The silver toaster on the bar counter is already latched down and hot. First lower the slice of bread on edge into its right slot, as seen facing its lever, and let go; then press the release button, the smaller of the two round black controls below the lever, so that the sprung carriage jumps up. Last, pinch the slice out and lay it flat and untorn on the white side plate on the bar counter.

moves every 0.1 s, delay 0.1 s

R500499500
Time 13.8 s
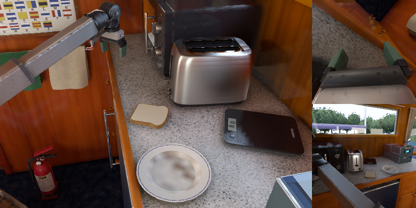C536 R452641548500600500414500551094e435599531

R501499497
R503498491500499500500
R506497480500498499500
R509495468499497499500
R512495458499497499500
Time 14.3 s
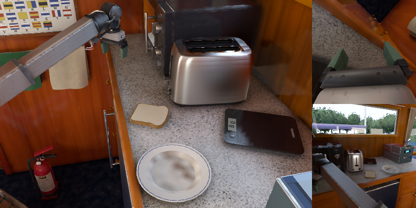C536 R453640544500600500413500550094e436599527

R514494453499496498500
R516494451499496498500
R516493450499496498500
R516493450499496498500
R515493451499495498500
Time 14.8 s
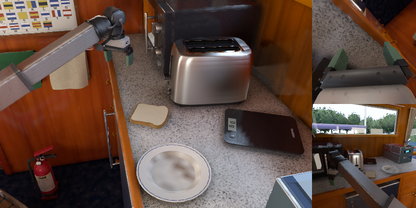C536 R462638517503600499410504543094e442597505

R515494450499495498500
R515494450499496498500
R515494450499496498500
R516494451499496498500
R515494451499496498500
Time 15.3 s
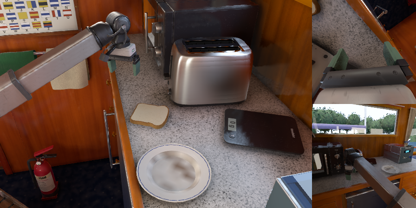C536 R471635491507600498407507535094e447594481

R515493451499496498500
R515493450499496498500
R515493450499496498500
R514494453499496498500
R513494458498496499500
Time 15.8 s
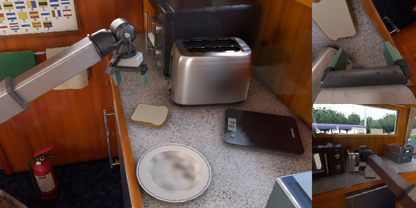C536 R478632468510599498405510529094e453592458

R511495467499497499500
R507496477499498499500
R504498487
hold
hold
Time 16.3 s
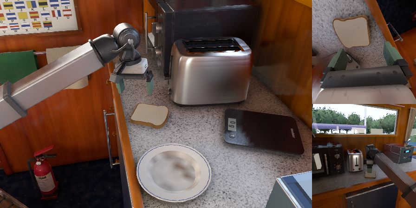C536 R484630452512599497404512524094e457591444

hold
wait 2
R498498502
hold
R499498501
hold
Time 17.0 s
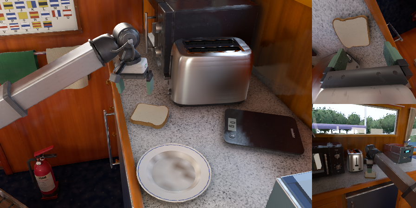C536 R484630452512599497404512524094e456590444

hold
R503503499500500500492
R507509496
R512518493501500501500
R514525491501500502500
R512528493
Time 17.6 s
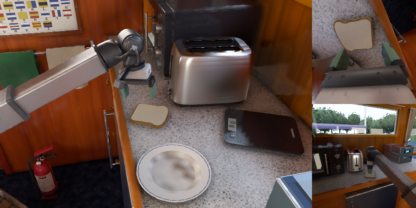C536 R487636450511599498404511524086e459594442

R507527497500500501500
R502522499
R500515500
R499508500
R500504501
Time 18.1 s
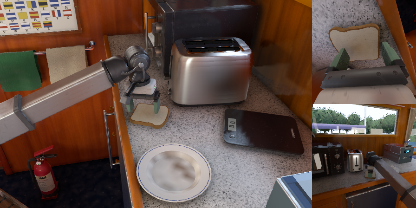C536 R490648448509600498403509524086e463605440

R500501501
hold
hold
R499501500
R499504500
R499506500
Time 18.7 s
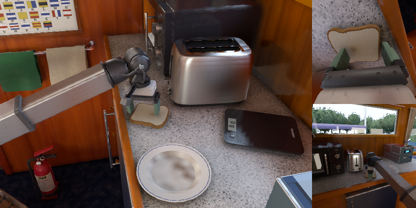C536 R490649448509600498403510524086e463607440

R499505500
R499503500
R499500500500500500491
R501499500
R502499500
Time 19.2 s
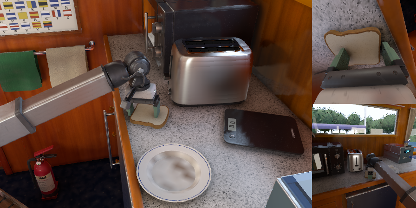C536 R490651448509600498403510524086e463609440

R502498500500498502500
R501497500501496504497
R501497499501494507497
R500497499501492508497
R500496499501490508500
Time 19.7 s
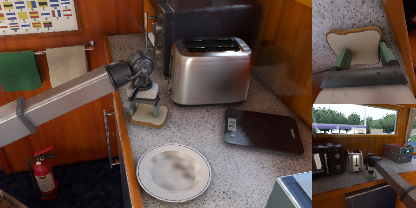C536 R491651447504600499402504519074e467609439

R500497499501489507500
R496497498501487506500
R491498497501486505500
R483498495500486503500
R478499494500486501503
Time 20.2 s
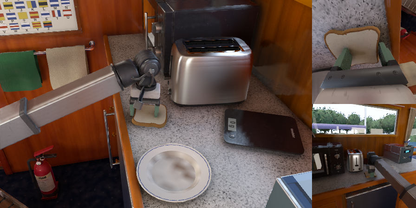C536 R490649446492600500400492498071e471607437

R476499494500487500500
R478499495500489500500
R479499496499493500500
R480500496
R480500496500500498500
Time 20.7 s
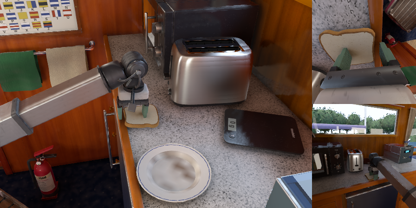C536 R479649443492600498403492478074e460608435

R480500496501500497500
R482501497
R485501498501500498500
R491499499501500497500
R495498499501500495500
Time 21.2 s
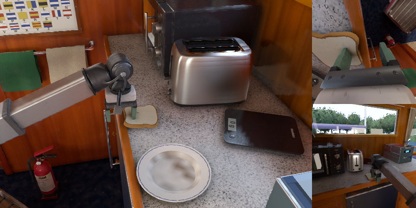C536 R470650441496600499403496477075e450608432

R497497500501500491500
R497496500502500488500
R496496500503500485500
R497497500504500483500
R497499500504500482500
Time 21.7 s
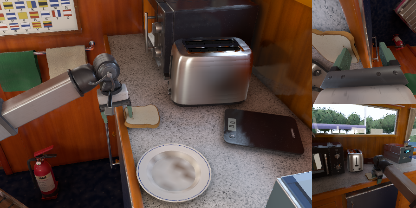C536 R468649440514599503404514477074e439608430

R497501500504500482500
R497502500504500482500
R497502500504500482500
R498501500504500482500
R499500501504500482474
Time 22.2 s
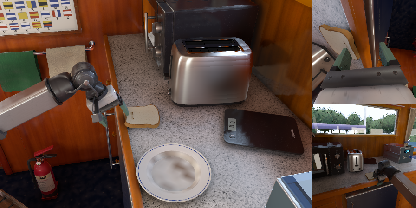C536 R467650440544589511413545480074e423614426

R500500501503500482500
R501499501503500482466
R502499501504500482500
R502499501504500482495
R501499501504500482500
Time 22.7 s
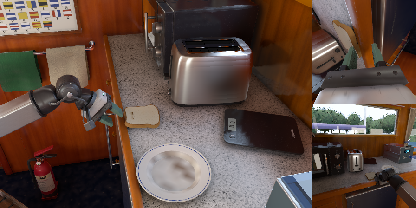C536 R467650440568572516430570483040e411623423

R500498501504500481495
R500497501504500482500
R500498501504500482496
R500498501503500483500
R500498500503500485495
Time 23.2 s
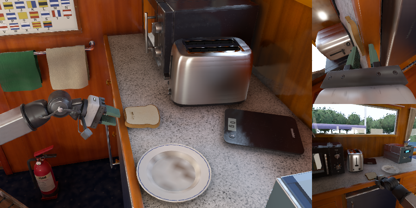C536 R467650440587545521456589490026e402635421

R500498500502500489500
R500498500502500493500
R500499501
hold
hold
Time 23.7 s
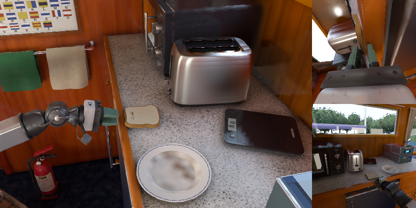C536 R467649440594525522476597495021e399642420

hold
hold
R500499500
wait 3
R499498500499500505500
R498495500497500510509
R500491500496500514500
R502488501496500517516
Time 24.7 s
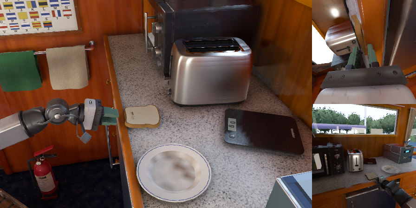C536 R467649440592532522469595493026e400638420

R505487502496500519500
R506487502496500519511
R508490503496500519500
R510492503496500519512
R512495503496500519500
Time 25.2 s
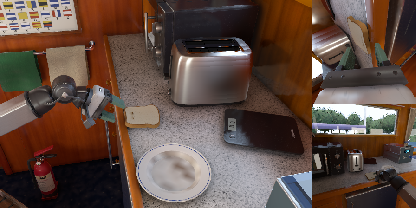C536 R470643440577561518441579486053e410621422

R513497503496500519511
R513500504496500519500
R513502504496500520505
R512505503496500520500
R511507502496500519500
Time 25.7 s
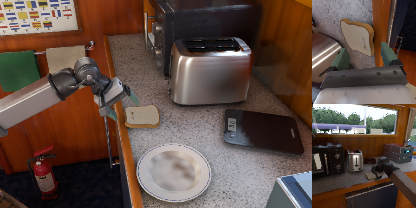C536 R476642442551585512417553481081e430609427

R508509502496500519500
R507509502495501519500
R507509502496501517500
R507508502497500515500
R507506502498500510500
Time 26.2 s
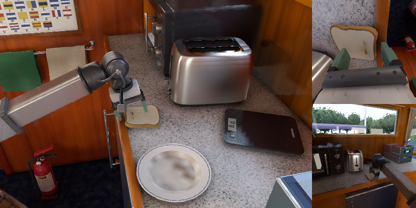C536 R481647443520598504405521478081e449607432

R508503503499500505500
R508500503
R509499503
R508500503
R506501502499500500500
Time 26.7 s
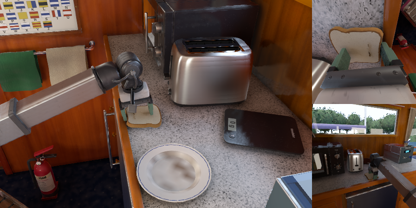C536 R485649444510599503403511478081e458608434

R503503501
R502505501500500501500
hold
R500500501
R499499501
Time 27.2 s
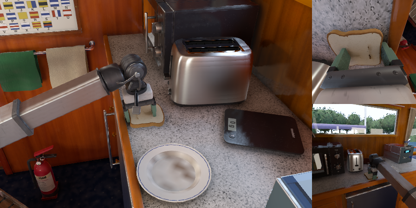C536 R488651444509600502403510478081e461609435

R499500501500500500496
R501499501
R502499501500500500497
hold
R500498501499500502497
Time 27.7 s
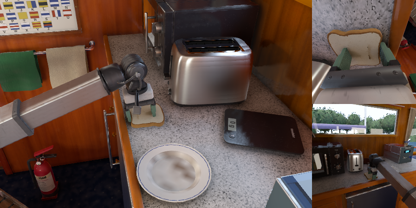C536 R488651445509600502403510478075e461609435

R500497501499500504500
R501497501498500506500
R501497501498500508500
R500496501498500509500
R499496500499500508500
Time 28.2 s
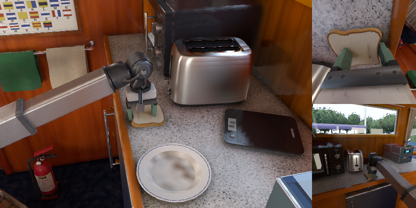C536 R488650445501600500403501477072e465608436

R499497501499500507500
R500498501499500506500
R500498501499500504500
R500499500499500502500
R499499501
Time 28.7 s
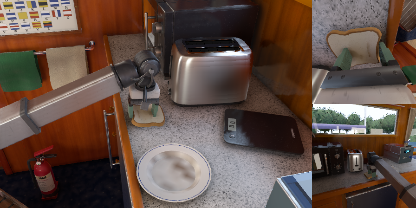C536 R488649445490599498403489478072e471607437

hold
hold
R496499500
R493499499
R488499498
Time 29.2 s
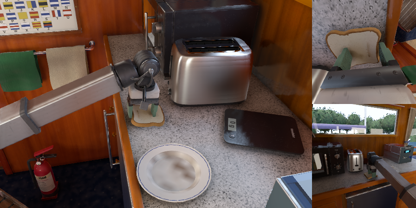C536 R488649445489599497403489478072e471607437

R485500497
R482500497
R481499497
R480499497500500499500
R481500497500500498500
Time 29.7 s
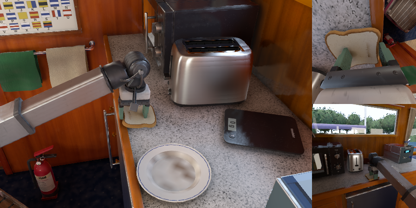C536 R480649443490599497403489478072e463608435

R481500497501500497500
R481500496501500497500
R483501497501500497500
R486501498500500497500
R491499499500500496500
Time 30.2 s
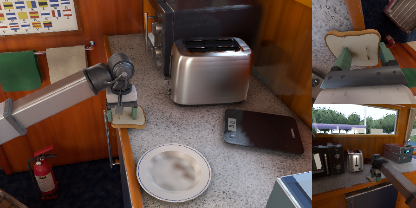C536 R471650441495600499403495478072e451608433

R495498499501500495500
R498497500502500491500
R497496500503500488500
R496496500503500485500
R497497500503500483500
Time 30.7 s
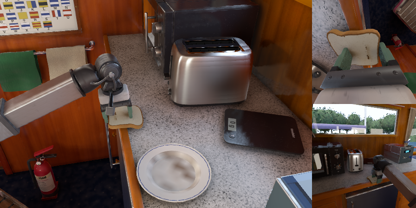C536 R468649440511599503403511478072e442608430

R497499500504500482500
R497501501504500482500
R497502501504500482500
R497502501504500482500
R497501501504500482500
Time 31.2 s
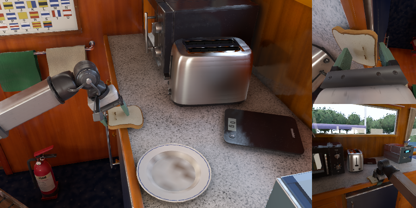C536 R467650440541591510412542480072e426612427

R499500501503500482476
R501500501503500482500
R501499501504500482469
R501499502504500481500
R501499502504500481494
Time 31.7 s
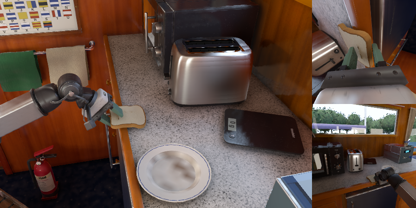C536 R467650440566574515428567484041e413621424

R501499501504500482500
R501497500503500482495
R500498501503500482500
R500498501504500483496
R500498501504499484500
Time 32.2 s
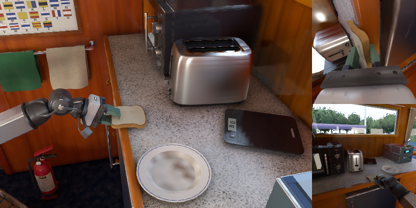C536 R467650441586547519454588489030e403633421

R500498501503500485495
R500498501502500489500
R499498501501500493500
hold
R500499501500500499500
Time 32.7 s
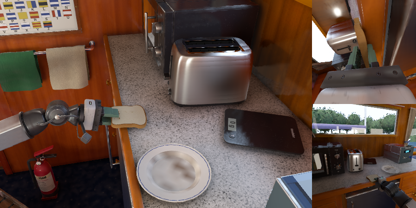C536 R467649441594525522475597494021e399641420

hold
hold
R499500501500500500497
R499500501500500500496
hold
hold
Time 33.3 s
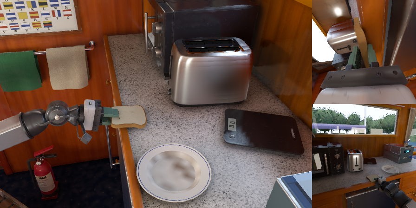C536 R467649441594525522476597494021e399642420

hold
hold
R500499500
R500499500500500500497
hold
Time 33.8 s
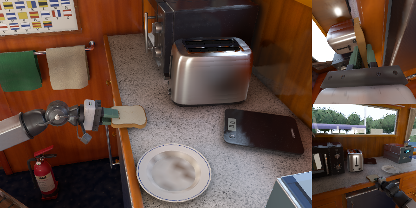C536 R467649441594525522476597494017e399642420

R500499501500500500497
hold
hold
R500498500
R501492500501501500500
R502484501502502501500
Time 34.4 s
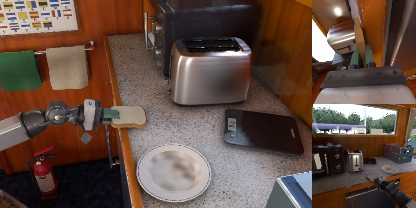C536 R467649441594525522476597494012e399642420

R504472503504505504500
R506462506506507506500
R509458509508510508500
R511458512509511509500
R512458513510512510500
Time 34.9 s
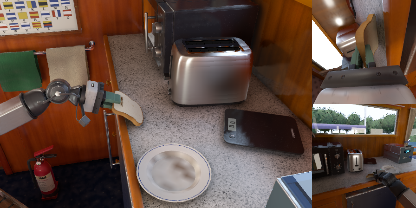C536 R471633443594533513466594508012e403626426

R511458513510513510500
R511458514510513510500
R511458514510512510500
R511458514510512510500
R511459514510512509500
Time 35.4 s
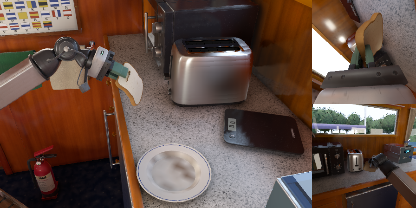C536 R476613450588548501454584530011e413600438

R511459514510512509500
R511459513510512510500
R512460514510513510500
R514462514510513510500
R518465514510512510500
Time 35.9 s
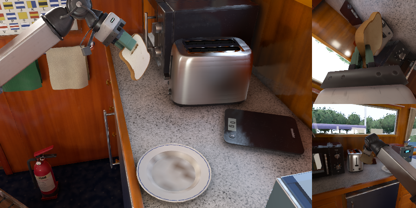C536 R482590457576565492450565557011e425573450

R521468513510512510500
R525472513510512510500
R529475513510512510500
R534479512510512510500
R538482511510512509500
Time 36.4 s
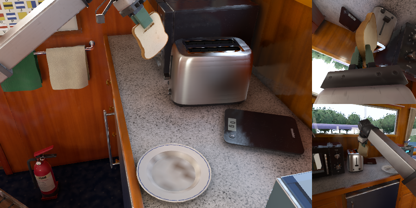C536 R493577464561578490454546576011e445551458

R541486511511512509500
R544489512511512510500
R548493512510512510500
R551495511509512510500
R552497510510512510500
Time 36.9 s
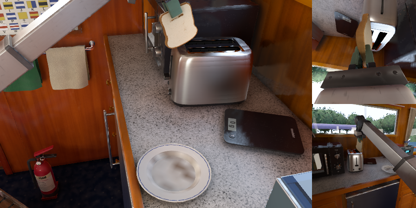C536 R518570470542591494468521593011e475538463

R551496510510511509500
R547496509509511508500
R542497509508509507500
R530498507506507506500
R519498505504504504500
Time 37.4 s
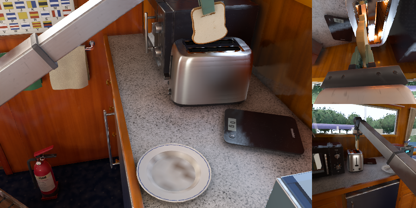C536 R543569475526596502485502599011e508533465

R509497503
R503498501500501500500
hold
hold
hold
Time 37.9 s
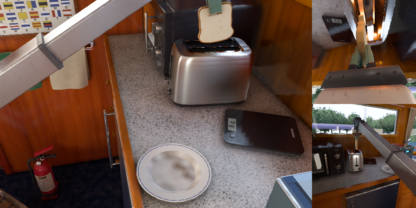C536 R547569476524597503488500599011e515533465

hold
hold
R498497502
hold
hold
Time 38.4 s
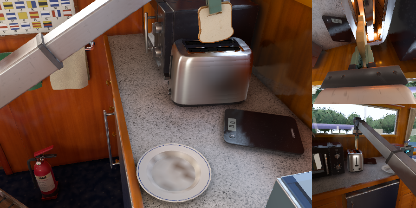C536 R547569476524597503488500599011e515533465

hold
hold
hold
hold
hold
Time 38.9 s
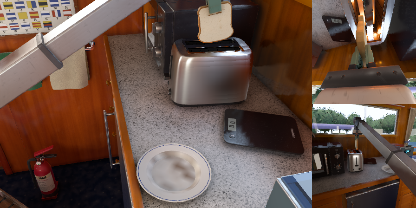C536 R547569476524597503488500599011e514532466

hold
hold
hold
R500503498
R501508496500501500500
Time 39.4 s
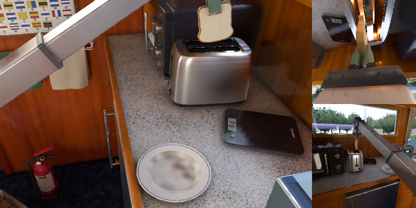C536 R547569476524597503488500599011e514532466

R501514496
R501518498
R500522500
R500525501
R499528502
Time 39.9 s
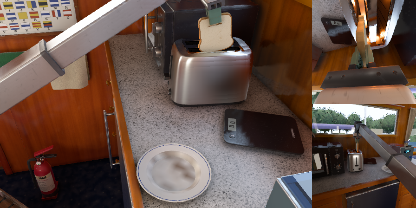C536 R548579475524597503489500599011e515540464

R499531502
R499533502
R499532502
R499524502
R499516502500500500517
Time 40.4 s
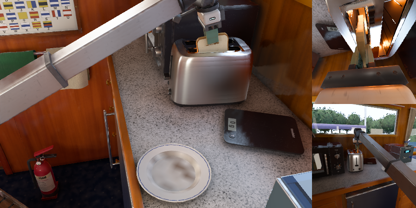C536 R548594475524597503489500599011e515556464

R499507501
hold
hold
hold
hold
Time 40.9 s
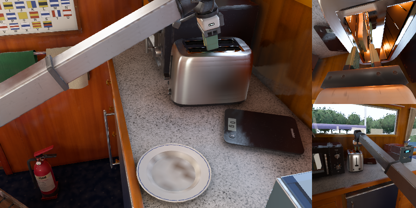C536 R548599475524597503489500599028e515560464

hold
hold
hold
hold
R492498502500500499496
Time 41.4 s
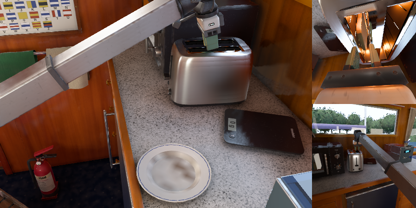C536 R548599475524597503489500599028e515560464

R484498502499500498500
R471497504499500496500
R461496505498499495496
R451495506497499494496
R447495507497499494496
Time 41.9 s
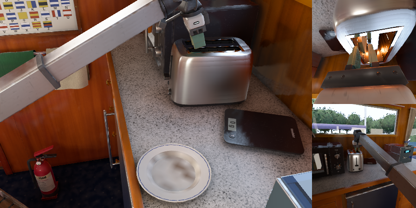C536 R537598476529596502488501599023e502561466

R446495507497499493496
R446496506497499493496
R447501507497499493496
R450508508497499492496
R457521509496499490497
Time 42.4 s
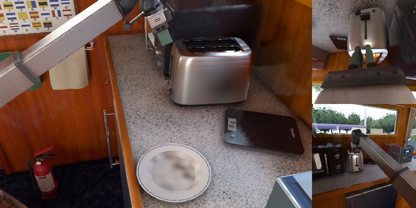C536 R507597479542591497487509599011e470563469

R466534509496499489497
R480544509496499490500
R492550507496499491497
R501552507497499492500
R505552507497499492500
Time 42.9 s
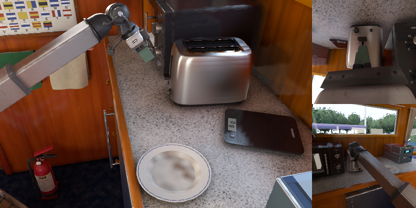C536 R495619483558581492488518598000e448584474

R507550506497499493500
R508546506497499493500
R513536505498499495500
R518526504499499497500
R519515503
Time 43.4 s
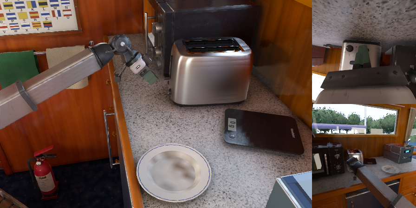C536 R500642486567574490488523597000e447611477

R515508503
R508502502
hold
R500499500
hold
hold
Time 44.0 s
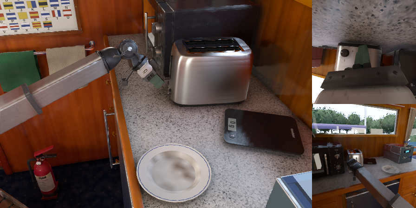C536 R506646487567574490488523597000e453615478

hold
R500499500
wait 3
R503499500
R506499501
R508499501
R508499501
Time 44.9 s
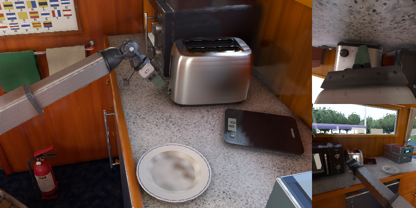C536 R507646487567574490488523597000e454615478

R505499501
R500499501
R494499500
R488499499
R484499499
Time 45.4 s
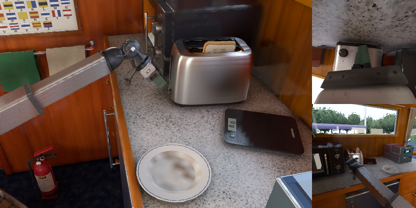C536 R508646487567574490488523597000e455615478

R484499499
R490499500
hold
hold
hold
R493496500
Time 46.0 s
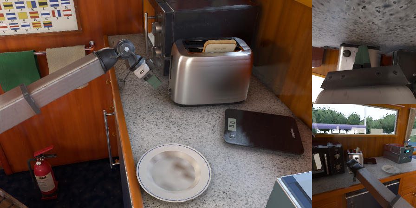C536 R503646486567574490488523597000e450616478

R486490498500500500540
R482478495501501502540
R482465493502501505540
R487455491502501507540
R492448489503501508530
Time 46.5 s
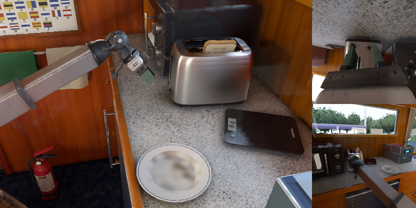C536 R496635484563577491488521597055e445607475

R496446488504501509500
R498446487504501510500
R503447488504501510500
R509448489504501510500
R521453489504502510500
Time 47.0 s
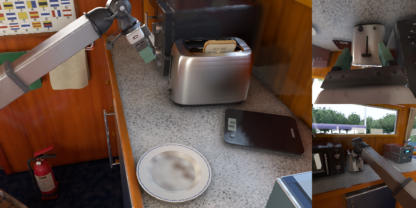C536 R495610478551586495487513598070e450578468

R533460491503502510500
R543471494503501509500
R549481497503501508500
R553488498503501507500
R554491499502501506500
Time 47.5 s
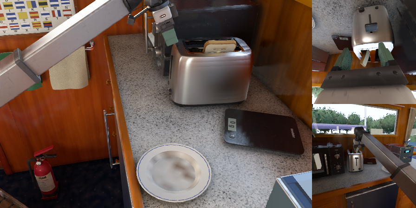C536 R516592474534594500488505599070e475557464

R554493500502501505500
R553494500502500505500
R546500501502500504500
R539507503501500503500
R532514504
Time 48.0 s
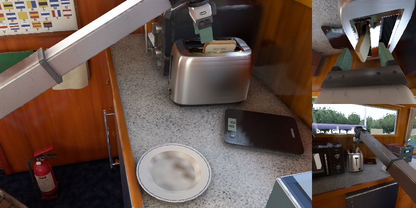C536 R542590474525597503488500599070e507552463

R527517505500500501496
R520516505
R514512504
R506506503
hold
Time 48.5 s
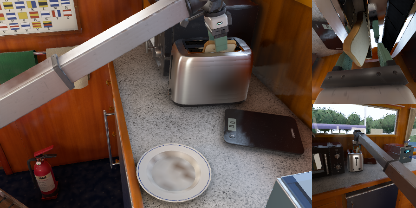C536 R554598476523597503489500599066e521559465

R499498501
R499498501500500499460
R499498501500500499460
R499498501500500500485
hold
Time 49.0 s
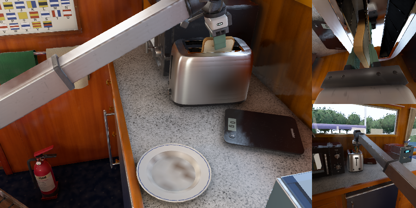C536 R554599476524597503488500599026e521560465

hold
hold
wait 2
R499498500500500500497
hold
R499499501500500500497
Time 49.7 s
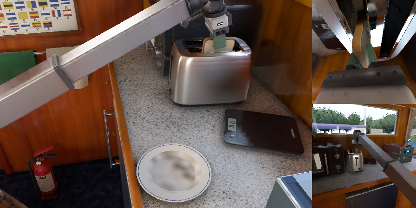C536 R554599476524597503488500599021e521560465

hold
R499498501500500500497
hold
R498494501
R497488501
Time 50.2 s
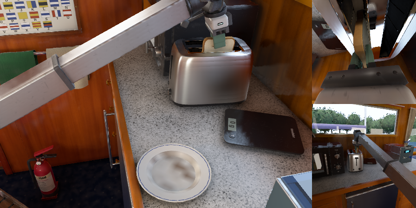C536 R554598476524597503488499599012e521560465

R495476500
R493462500
R491451499
R489446498
R488452489499495499500
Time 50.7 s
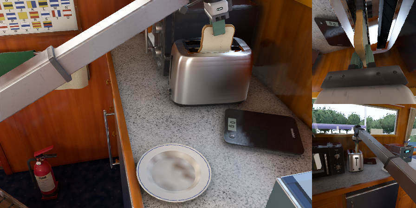C536 R552584476524597503488499599012e519547465

R486466477497488498500
R486481466495484498500
R486493462494482498500
R487498461494481498500
R488500461494481498500
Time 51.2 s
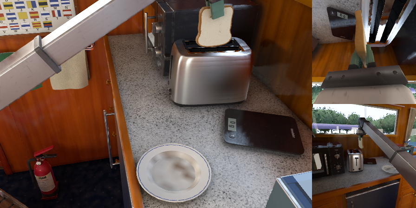C536 R546569463526597503468506595012e513533453

R488500462494481498500
R488501461494482498500
R488501462494482497500
R488502462494481497500
R488504463494481498500
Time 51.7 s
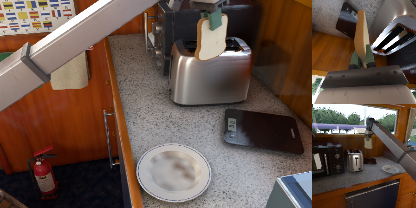C536 R540570442529596502439517578012e505535434

R488507464494481498500
R489511464494482498500
R489515465494482498500
R490519465494482498500
R490523467494481498500
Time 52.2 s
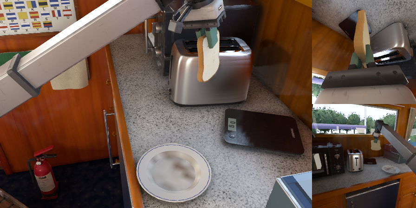C536 R536575424532595503419525553012e498541415

R491527468495481498500
R491531469495481498500
R491533469494481498500
R491534470494481498500
R492535470494482498500
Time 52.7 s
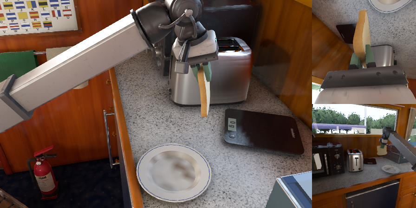C536 R532590406534594505408532521012e492556398

R492536469494482498500
R491535472494483498500
R490536476495485498500
R491532483497489498500
R492524491
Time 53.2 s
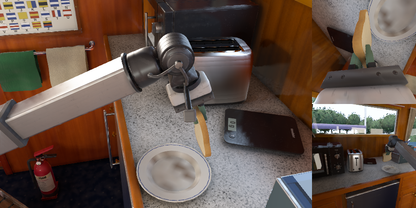C536 R528611389536593508408536484012e487575383

R494514497499498500500
hold
hold
hold
hold
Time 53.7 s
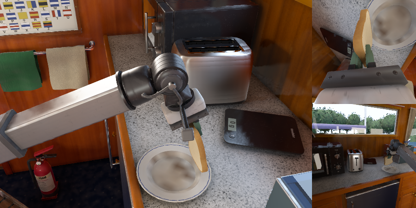C536 R525619386536593508410537478012e485582380

hold
hold
R499497502
hold
hold
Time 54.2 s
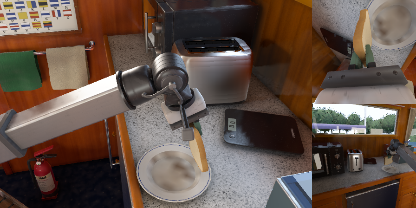C536 R525618386536593508409537479012e485582380

hold
R501505502
R503511503
R502515504
R498515503
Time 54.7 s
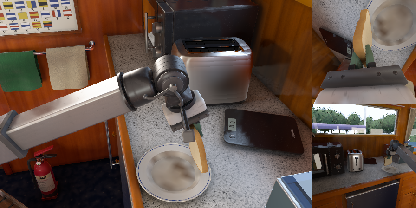C536 R526621387536593508409537479012e485584381

R490511500
R482507498500500500539
R477506496
R476509496
R479513497
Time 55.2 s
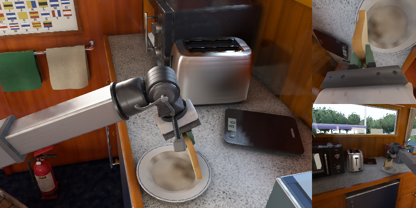C536 R520627386536593508409537479014e479590380

R482516498
R485517498
R486517498
R486517498
R485516498
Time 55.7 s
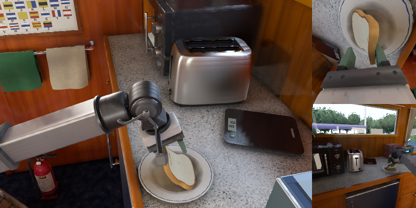C536 R511636384536593508409537479051e470598378

R485515498
R486512498
R484507498
R481501498
R481497497
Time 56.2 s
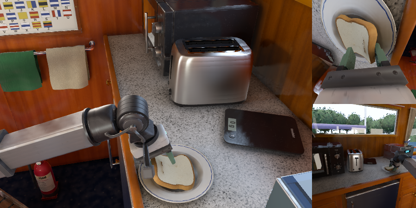C536 R505643383536593508409537479051e463605377

R484495497
R490496499
hold
hold
hold
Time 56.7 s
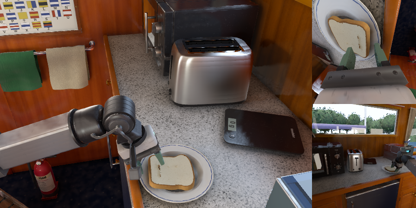C536 R498642381536593508409537479051e456605375

hold
hold
hold
R500499500
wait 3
R494493500
R489486499
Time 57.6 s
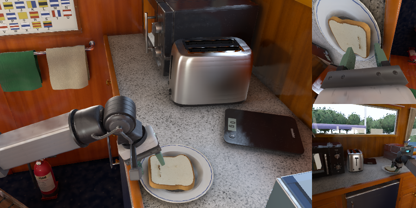C536 R498643381536593508409537479051e457605375

R485474498
R483463498
R481457497
R483458497
R487467498
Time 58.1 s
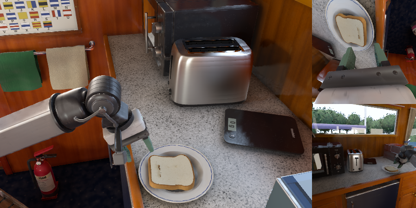C536 R490626379536593508409537479051e450593374

R491478500
R496490500
hold
R500498501
hold
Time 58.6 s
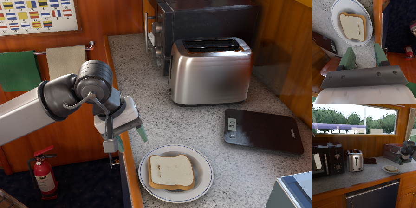C536 R487619378536593508409537479051e447584373

hold
R499499501
hold
hold
hold
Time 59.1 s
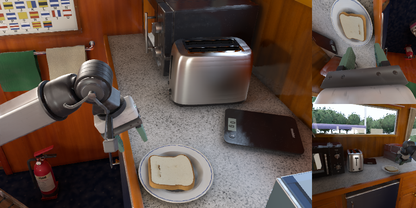C536 R487619378536593508409537479051e447584373

hold
hold
hold
hold
hold
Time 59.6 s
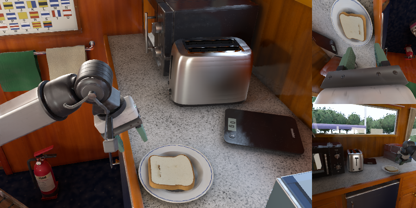C536 R487619378536593508409537479051e447584373

done
